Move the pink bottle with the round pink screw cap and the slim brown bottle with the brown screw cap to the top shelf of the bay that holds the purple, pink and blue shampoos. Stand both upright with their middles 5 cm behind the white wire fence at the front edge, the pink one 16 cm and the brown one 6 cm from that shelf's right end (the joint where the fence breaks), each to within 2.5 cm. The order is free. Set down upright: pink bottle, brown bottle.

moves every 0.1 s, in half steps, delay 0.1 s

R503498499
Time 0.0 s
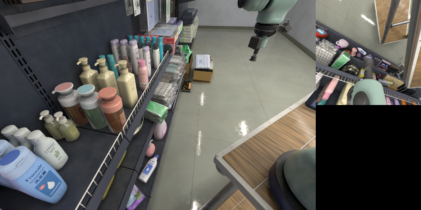C541 R589564385500600500549500413040e573448321

R490502503504498499500
R471508511513494500500
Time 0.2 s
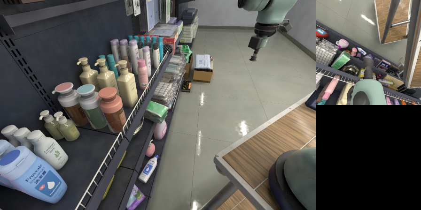C541 R589564385500600500549500413040e573448321

R446516522521488501500
R426522530528484503500
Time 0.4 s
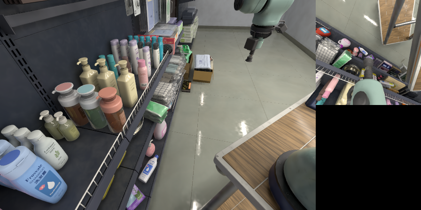C541 R585566387500600506552505415040e572448321

R417526533532484507500
R416528534533482509500
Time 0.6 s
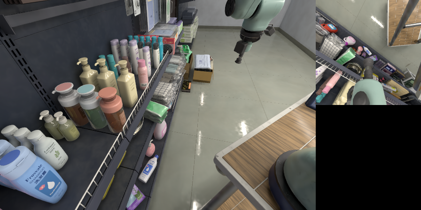C541 R578568389499599514556512418040e569448321

R417528533532482511500
R419526533531482513500
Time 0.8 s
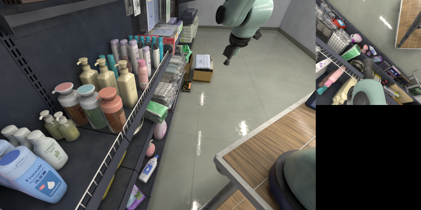C541 R566572394493596528562526426040e566450323

R421526532531480515500
R424524531530480517500
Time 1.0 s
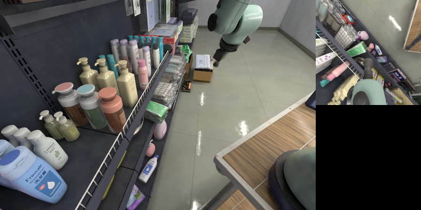C541 R557575398486591538565537434040e564451326

R428524530528480518500
R430524531527478520500
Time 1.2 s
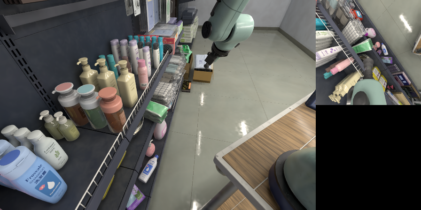C541 R549578401478586546567548444040e564454330

R432522531526478522500
R435522528524478523500
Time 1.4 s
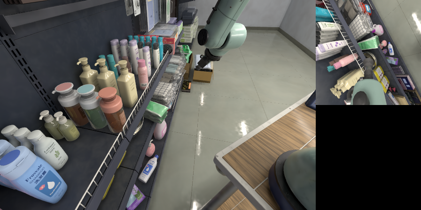C541 R541581405468579552568558454040e566457335

R438520527524478523500
R441520528523478525500
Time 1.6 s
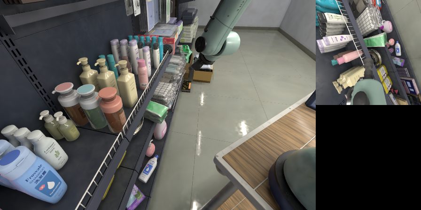C541 R535583407460574554567564462040e569462341

R444520527521476526500e549562561
R447520526519476526500e551568560
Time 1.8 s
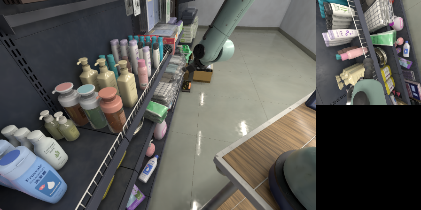C541 R528585411449565556563573474040e573467347

R447520526521476526500e547574559
R449520525521476526500e544580556
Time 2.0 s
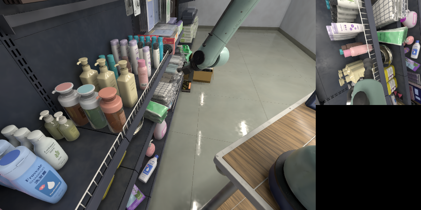C541 R520588414436554555557581487040e578474354

R452520523519478526500e544584551
R454518524519478526500
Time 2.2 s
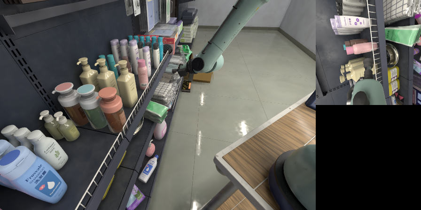C541 R514591417427543552549587498040e582483360

R454518524518476527500
R454518522518476527500
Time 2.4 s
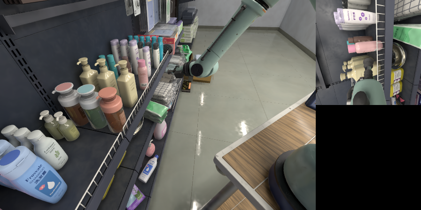C541 R510592419421535550543590505040e586492365

R456518523519476526500
R458518524519476526500
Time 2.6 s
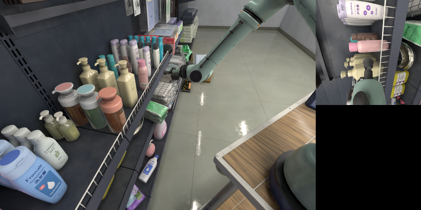C541 R503595422412521542531594517040e589502369

R463518521517478525500
R469516517514482522500e504588518
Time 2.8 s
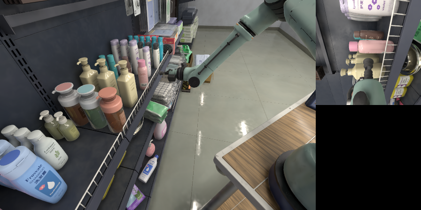C541 R499596424408513537523595524040e590513373

R480510510509488516500
R494504504
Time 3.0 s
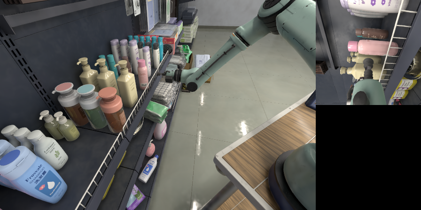C541 R494599426405502530511595531040e590522375

hold
hold
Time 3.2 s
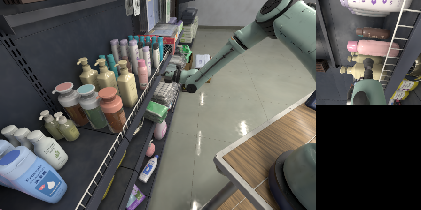C541 R494599427404500529509594531040e590525375

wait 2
R503496499
hold
R503496499
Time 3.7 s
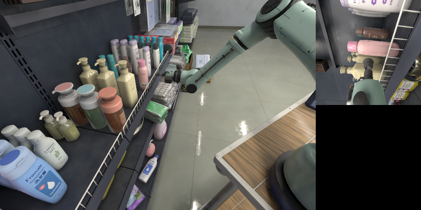C541 R494599427404500529509594532040e590525375

R503496499
hold
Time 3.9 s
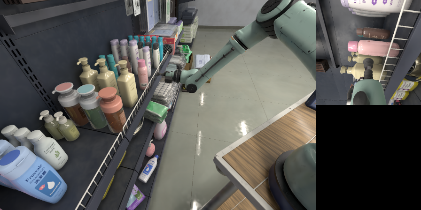C541 R494599427404500529509594532040e591525375

hold
R478498507504496499460
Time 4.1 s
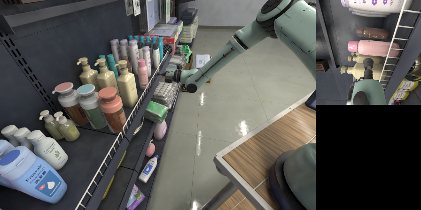C541 R494599427404500529509594532040e591525375

R454500516510494497500
R444500516
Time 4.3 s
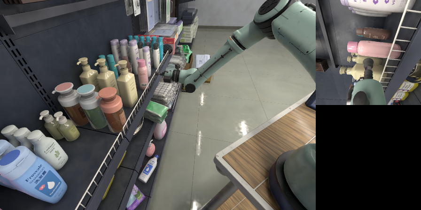C541 R491599428404500527509594534040e589526376

R447498513503498499500
R459498509
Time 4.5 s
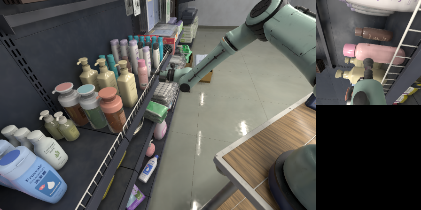C541 R484599430403500526510593536000e584527376

R475498506
R489496502
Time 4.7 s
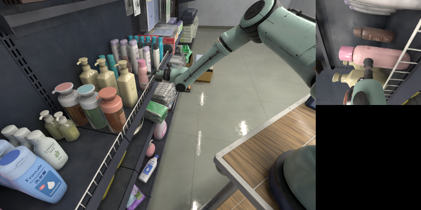C541 R481599431403500525509593536000e580529377

hold
R500488500e506496500
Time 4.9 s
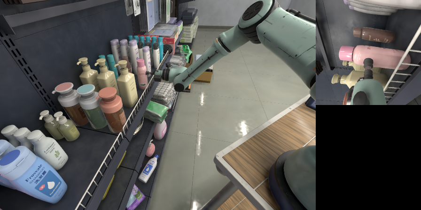C541 R479599431403500525510593536000e578529377

R503476499e509488499
R503464499502500501500e508476496
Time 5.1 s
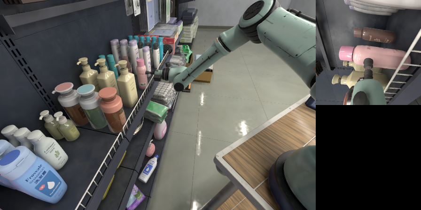C541 R479598431403500526510593536000e579529377

R503454499e508468494
R504446499
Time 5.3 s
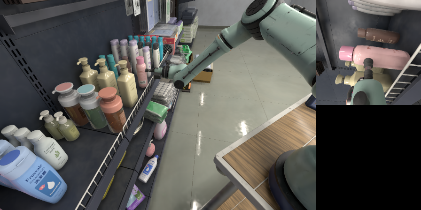C541 R479594431403500526510593537000e579526377

R505442498
R503462497
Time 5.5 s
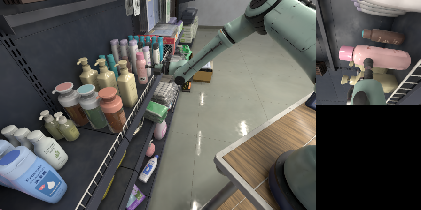C541 R480588431403500526510593536000e580522376

R501484498
hold
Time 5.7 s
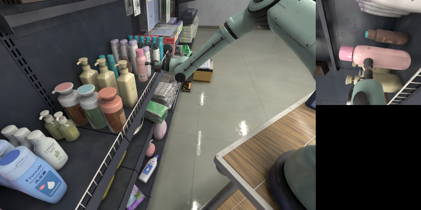C541 R480585431403500526510593537000e581518375

hold
R510496472499498502500
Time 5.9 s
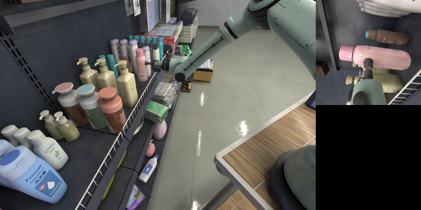C541 R480585431403500526510593537000e581518375

R518492441499496502500
R523490415500492500500e531468490
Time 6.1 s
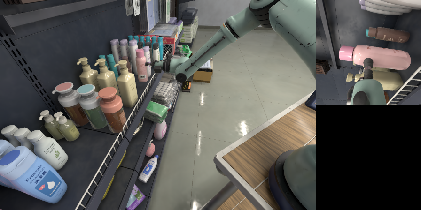C541 R481585427403500525509593536000e582517375

R521492402502490501500e534468488
R518494394502490501500e525470488
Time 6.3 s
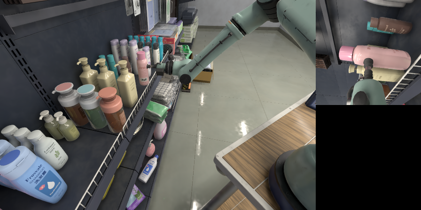C541 R483584417402500522508593537000e585513373

R515494391500490500500e518470489
R509496389500490500500e512474489
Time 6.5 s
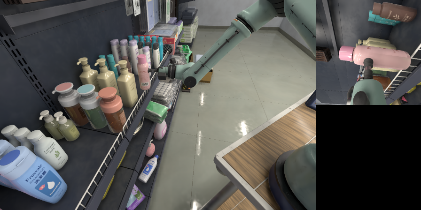C541 R485584406402500519507593537000e588510372

R504498391500490500500e505480493
R497498391500490500500e496484494
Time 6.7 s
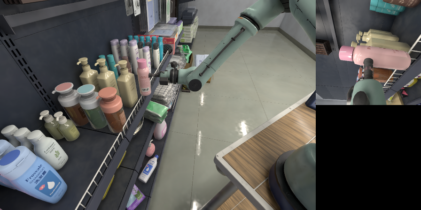C541 R486583394401501516506593537000e589507371

R494496390500490500500e489488496
R487496390500490500500e481492500
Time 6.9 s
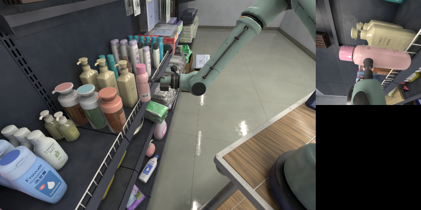C541 R486583382401501512505593537000e589505370

R482496392502490501500e474496502
R475496396501490503500
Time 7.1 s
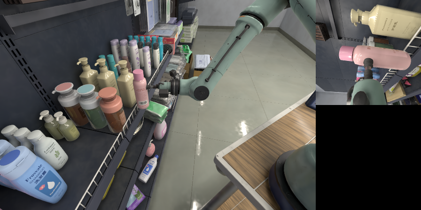C541 R484583373400501510505593537000e587503370

R468496396499490502500
R461496400499490502500
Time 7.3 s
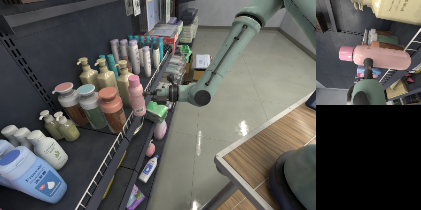C541 R482583362400501506503592538000e583504371

R453496403499490502500e435516505
R442496410499490502500e427522504
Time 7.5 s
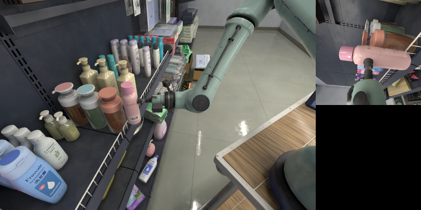C541 R476583348400500502501593538000e576504371

R433496418501492504500e417522501
R425498423501492504500e410526496
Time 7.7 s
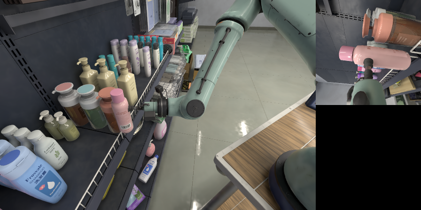C541 R469583338400499498498593538000e568506372

R420502430499494504500e408528491
R420508432499494502500e407534489
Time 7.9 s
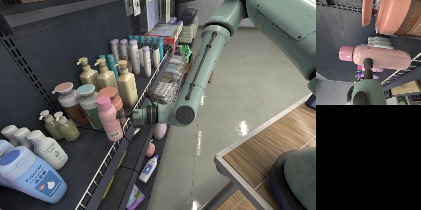C541 R463583332400498496497592538000e558509371

R425518430499494502500e403536481
R438534428500496500500e385522465
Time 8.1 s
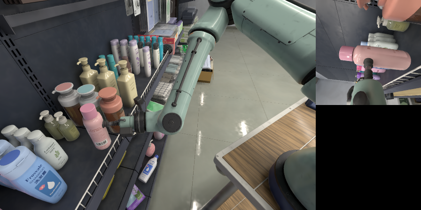C541 R454584325400497494495593537000e548513370

R454548431501496496500e376510449
R473548448e411518458
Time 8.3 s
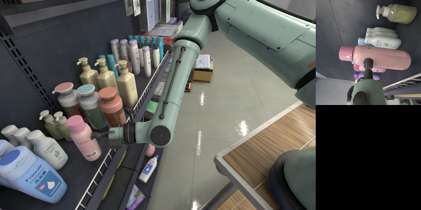C541 R446588317400497492494593537000e535516366

R488542468501498498500e453530482
R497532484e480530495
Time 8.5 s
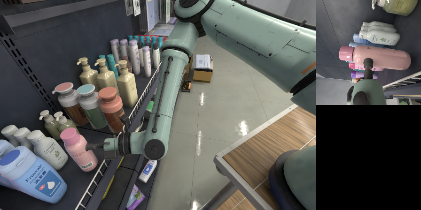C541 R443595310400499491495593538000e525518361

R501522492501500498530e492522499
hold
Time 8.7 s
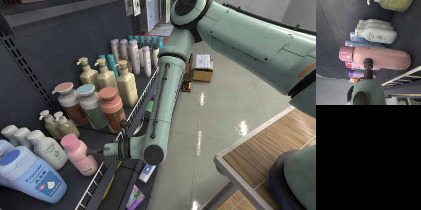C541 R442598309400499490496593538000e522521361

R503502499
hold
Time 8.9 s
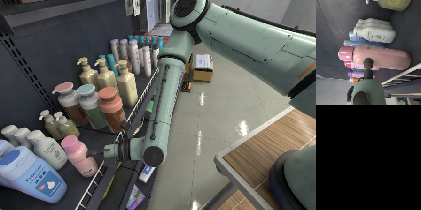C541 R442599309400500491496592538000e522522361

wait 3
R503496499
hold
hold
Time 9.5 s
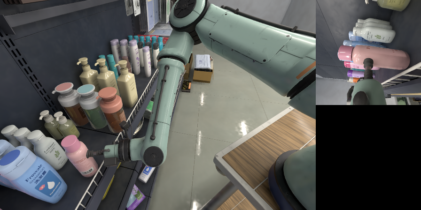C541 R442599309400500491496592538040e522523361

hold
R524496510500502500500
R546496526
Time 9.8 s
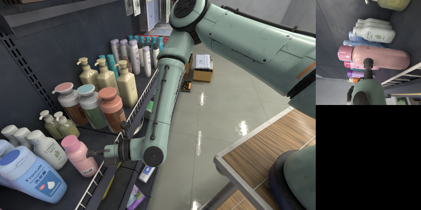C541 R443599309400500491496592538040e522523361

R554496551502506501500e552486527
R555496574503510499500e564484529
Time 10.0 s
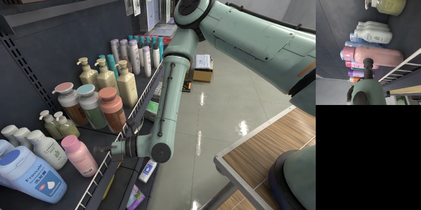C541 R448599313400500492497592538040e525521362

R551498590503512499500e567480527
R543500595503512499500e562480522
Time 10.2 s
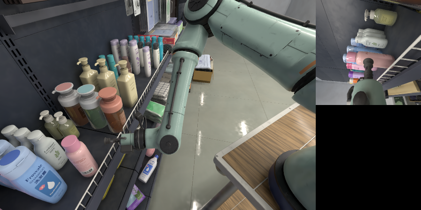C541 R454599322400501497500592539040e532519366

R538500598503514499500e557480518
R536498597503514499500e554482515
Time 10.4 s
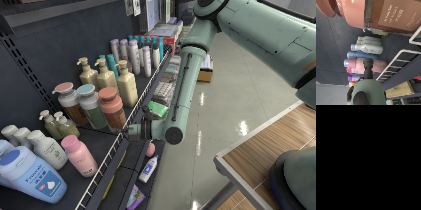C541 R457599330400501500501592540040e539517368

R536498599504514499500e553484512
R534498598504514499500e547486510
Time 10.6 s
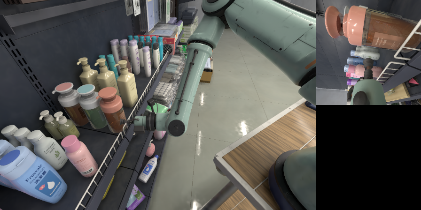C541 R462599344400502507504591541040e545515370

R531500600503514499500e544488509
R529498599503514499500e540490507
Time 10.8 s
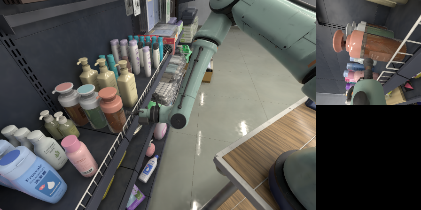C541 R465600355401502512507591542040e550514371

R527498600504514499500e534494505
R524498601504514499500e530498504
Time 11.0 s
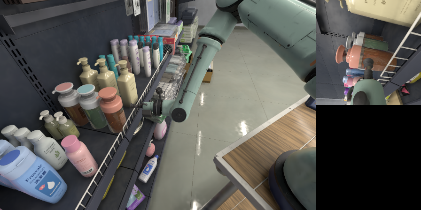C541 R468600366401503517510590542040e555512372

R520498602504514499500e526500505
R517498603504514499500e520504505
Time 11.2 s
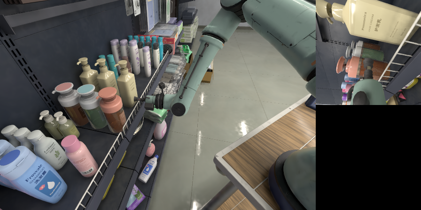C541 R471600377402502522512589543040e558512372

R513498604504514501500e513508505
R509498603502514501500e507510505
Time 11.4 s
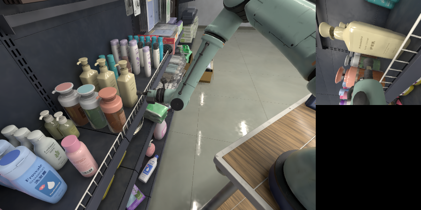C541 R472600389404502527514589544040e561512373

R503496602503514499500e503512503
R498496603504514499500e499518504
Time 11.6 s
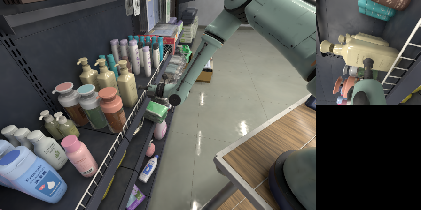C541 R473600400405502532516588544040e562514373

R494496604504514499500e492524504
R490496602504514499500e486526504
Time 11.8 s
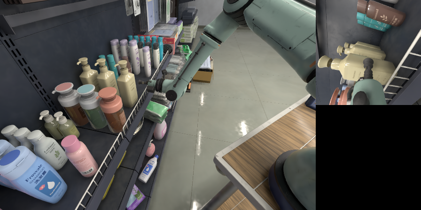C541 R472600412407501536519587545040e562516374

R488494602504514501500e482530504
R486496595502512501500e480534504
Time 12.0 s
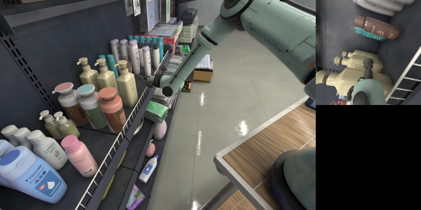C541 R471599421408501540520587545040e560518374

R488494578503510499500e482530502
R490496558503508499500
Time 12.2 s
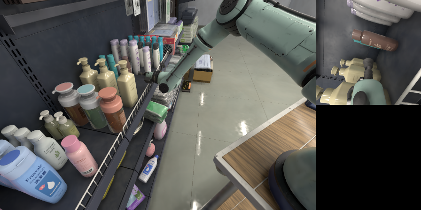C541 R469599434410500544522586545040e558522375

R496496530
R499498508500502500500
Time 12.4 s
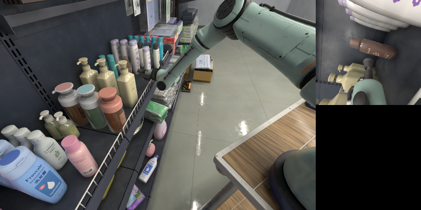C541 R468599439411500547524586545040e557525375

hold
hold
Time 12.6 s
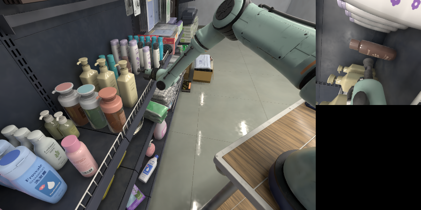C541 R468599440412500547524586545040e556525375

R497496501513498494460
R494496506525494488500
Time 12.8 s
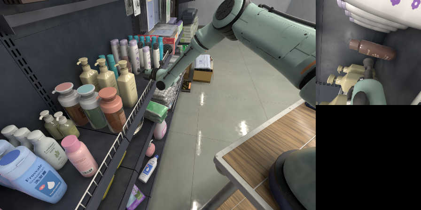C541 R468599440412500547525585546040e556525375

R491498507531492485500
R490498509532492486500
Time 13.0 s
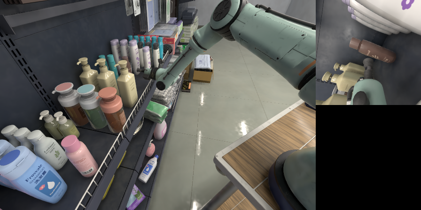C541 R467599441410500544528578556000e554526374

R488496511535492485500
R487496513535492485500e482514498
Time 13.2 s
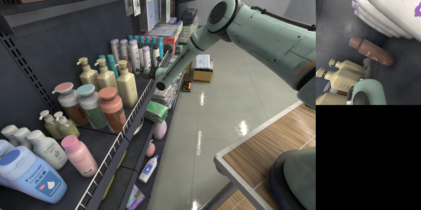C541 R465599442409500542530569566000e552527374

R479498512532492486500e480520497
R476498515529494489500
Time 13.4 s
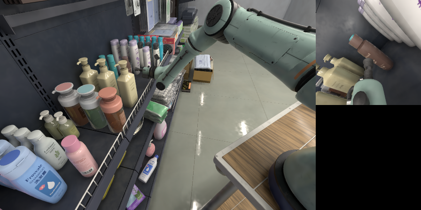C541 R463599444408500539532558575000e550528374

R475498512520496492500
R477496511510498497500
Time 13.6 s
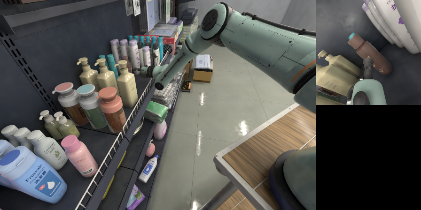C541 R460599445407500536532548582000e547530373

R478496509504500499500
R478498507
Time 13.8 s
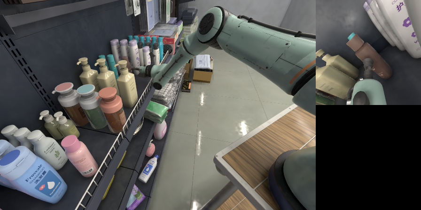C541 R457599447407500536532546583000e545532373

R488498504
R498496499
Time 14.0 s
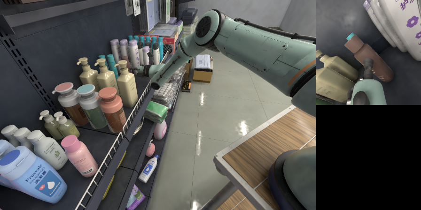C541 R455599447407500536532545583000e543534372

R503488499
R503476499
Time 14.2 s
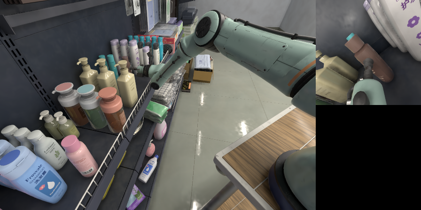C541 R455599447407500536532545583000e542534372

R506464496
R510456495
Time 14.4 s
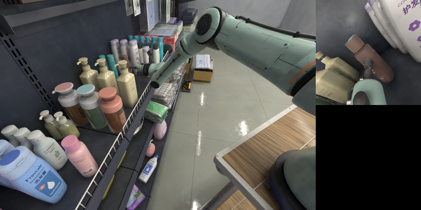C541 R455596447407500536532546583000e542532372

R512456496e516462501
R511460498
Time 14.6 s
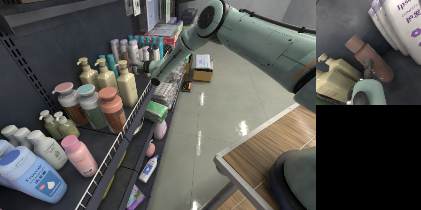C541 R456593447407500536532546583000e543528372

R507474498
hold
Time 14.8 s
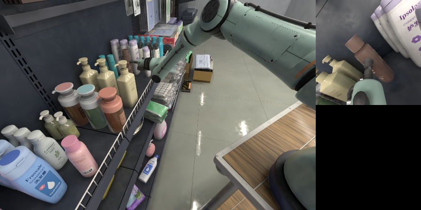C541 R457588447407500536532546583000e545524372

hold
R519494477500496500500
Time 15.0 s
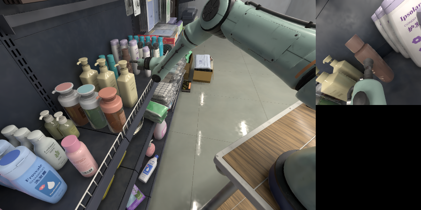C541 R457588447407500536532546583000e545523372

R540490452500492500500
R556486437500490500500e542446500
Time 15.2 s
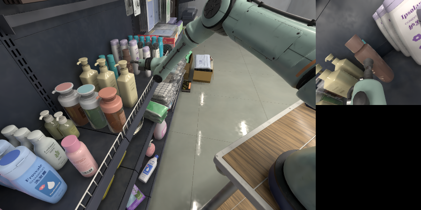C541 R460587443406500535531546583000e546521372

R564486425500488500500e549442498
R567486417500486500500e549442494
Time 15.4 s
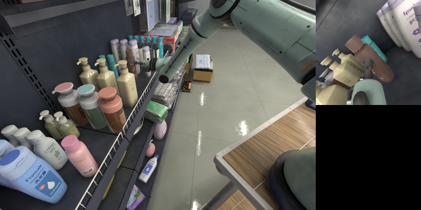C541 R466586436405501531528546584000e551515371

R564486414500486500500e546446490
R559488410501486498500e540450488
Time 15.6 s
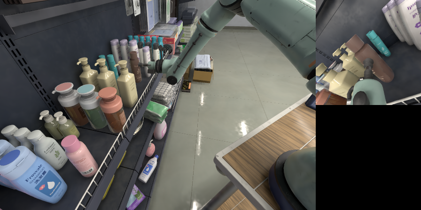C541 R473585427404501527524546586000e556509371

R555490407501484498500e536454487
R544490403500484500500e528460486
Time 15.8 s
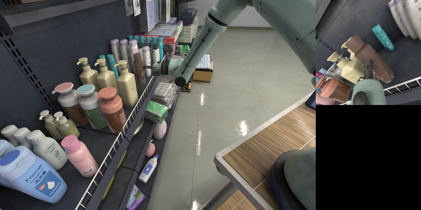C541 R479584417402502522520545587000e560503369

R531490399500484500500e519464488
R518492394500484500500e509470486
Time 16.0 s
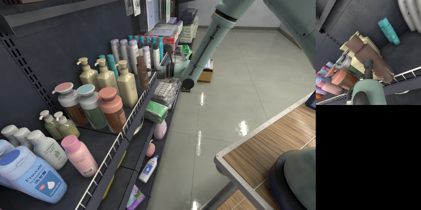C541 R483583409402502518517546587000e564498368

R508494393500484500500e500476487
R497494393500484500500e493480489
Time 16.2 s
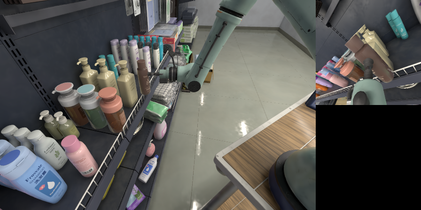C541 R485583395401503511511546588000e565494366

R489494392500482500500e487484489
R484494393500482500500e482486490
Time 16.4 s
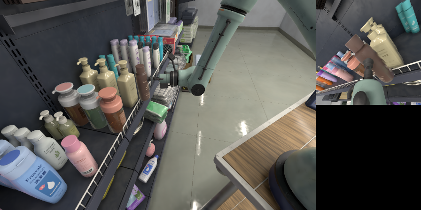C541 R484582384400503505506546589000e564492365

R482494392500484500500e478488490
R477492395500484500500
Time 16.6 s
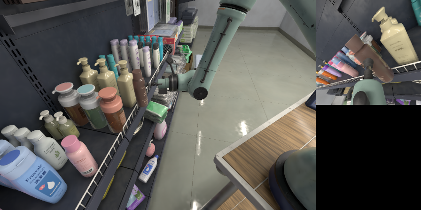C541 R483582375400503500502546589000e562490364

R474490398500484500500
R465492399500484500500
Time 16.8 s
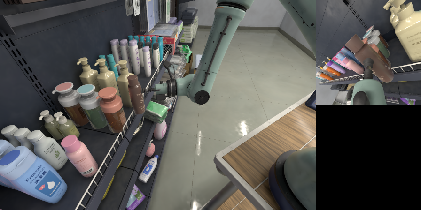C541 R480581361400503493495546589000e559489362

R457494405499484502500e456502491
R440496418501484504500e449512493
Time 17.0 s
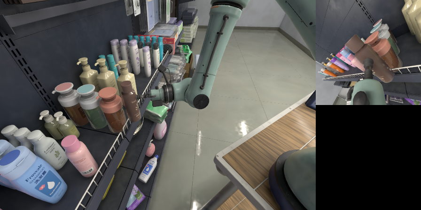C541 R475581350401503487490546588000e554488361

R425500434501488504500e441520492
R415510452499492504500e432532494
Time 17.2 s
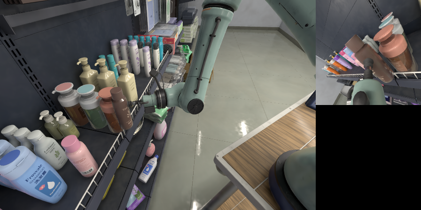C541 R468581342402502481484545588000e549489360

R414522466498494506500e428542494
R428544475e419550489
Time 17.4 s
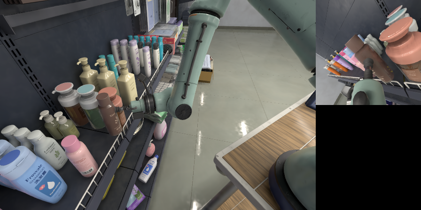C541 R458583337402500479481546587000e542492359

R450560480e419552485
R475558487501500498500e434544483
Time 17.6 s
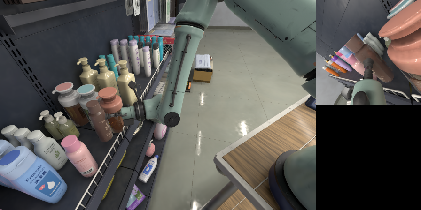C541 R451588335403499478480546587000e533498358

R492546493e454534486
R499532496e471526492
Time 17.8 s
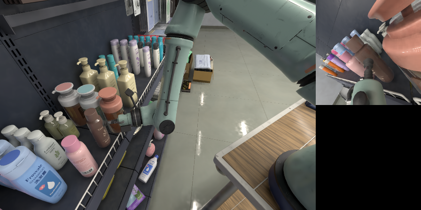C541 R448595334403500477480545587000e525503356

R501522498500500500530e482518496
R501510498
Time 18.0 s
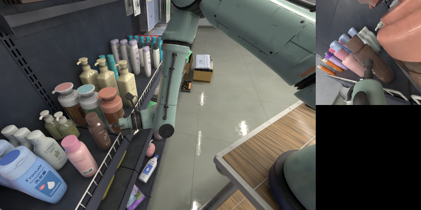C541 R448598334403500478480545587000e522506356

hold
R503500499
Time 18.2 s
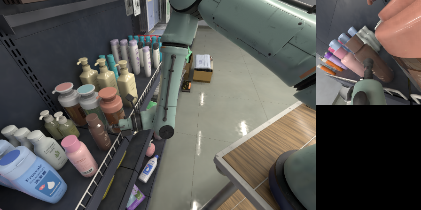C541 R448599333403500477480546587040e521507355

hold
hold
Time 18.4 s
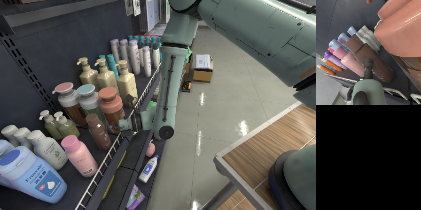C541 R448599333403500477480546587040e521507355

hold
R524494504
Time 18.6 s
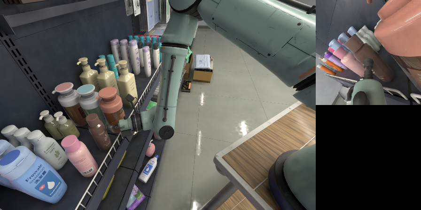C541 R448599333403500477480546587040e521507355

R547490510
R568484517
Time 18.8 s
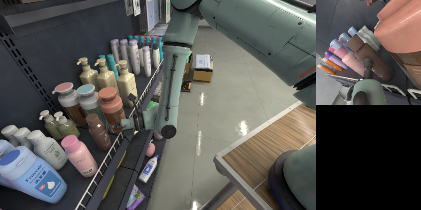C541 R452599334403500478480546587040e522507356

R578480519500498500500
R569478515500496500500
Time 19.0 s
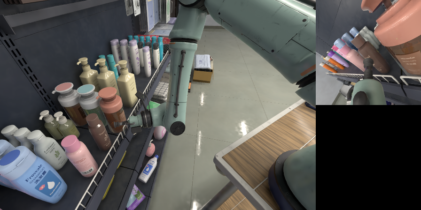C541 R457598336403500478480546587040e525505357

R551482511
R527488507
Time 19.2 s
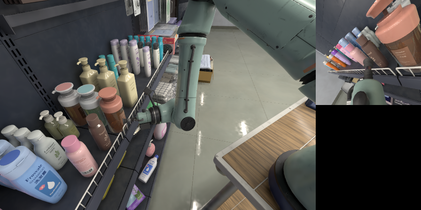C541 R466595338403500476479546586040e530501358

R510496501
hold
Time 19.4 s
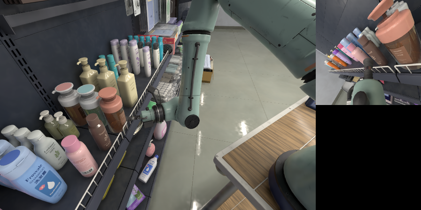C541 R468594338403500476479546586040e532500359

hold
hold
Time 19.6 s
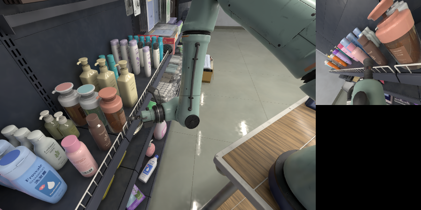C541 R468594338403500476479546586040e532500359

hold
hold
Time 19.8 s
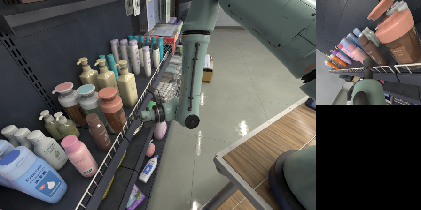C541 R468594339403500476479546586040e532500359

hold
hold
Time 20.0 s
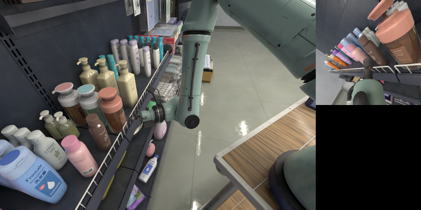C541 R468594338403500476479546586040e532500359

hold
hold
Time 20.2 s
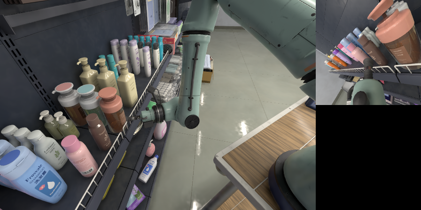C541 R468594338403500476479546586040e532500359

done
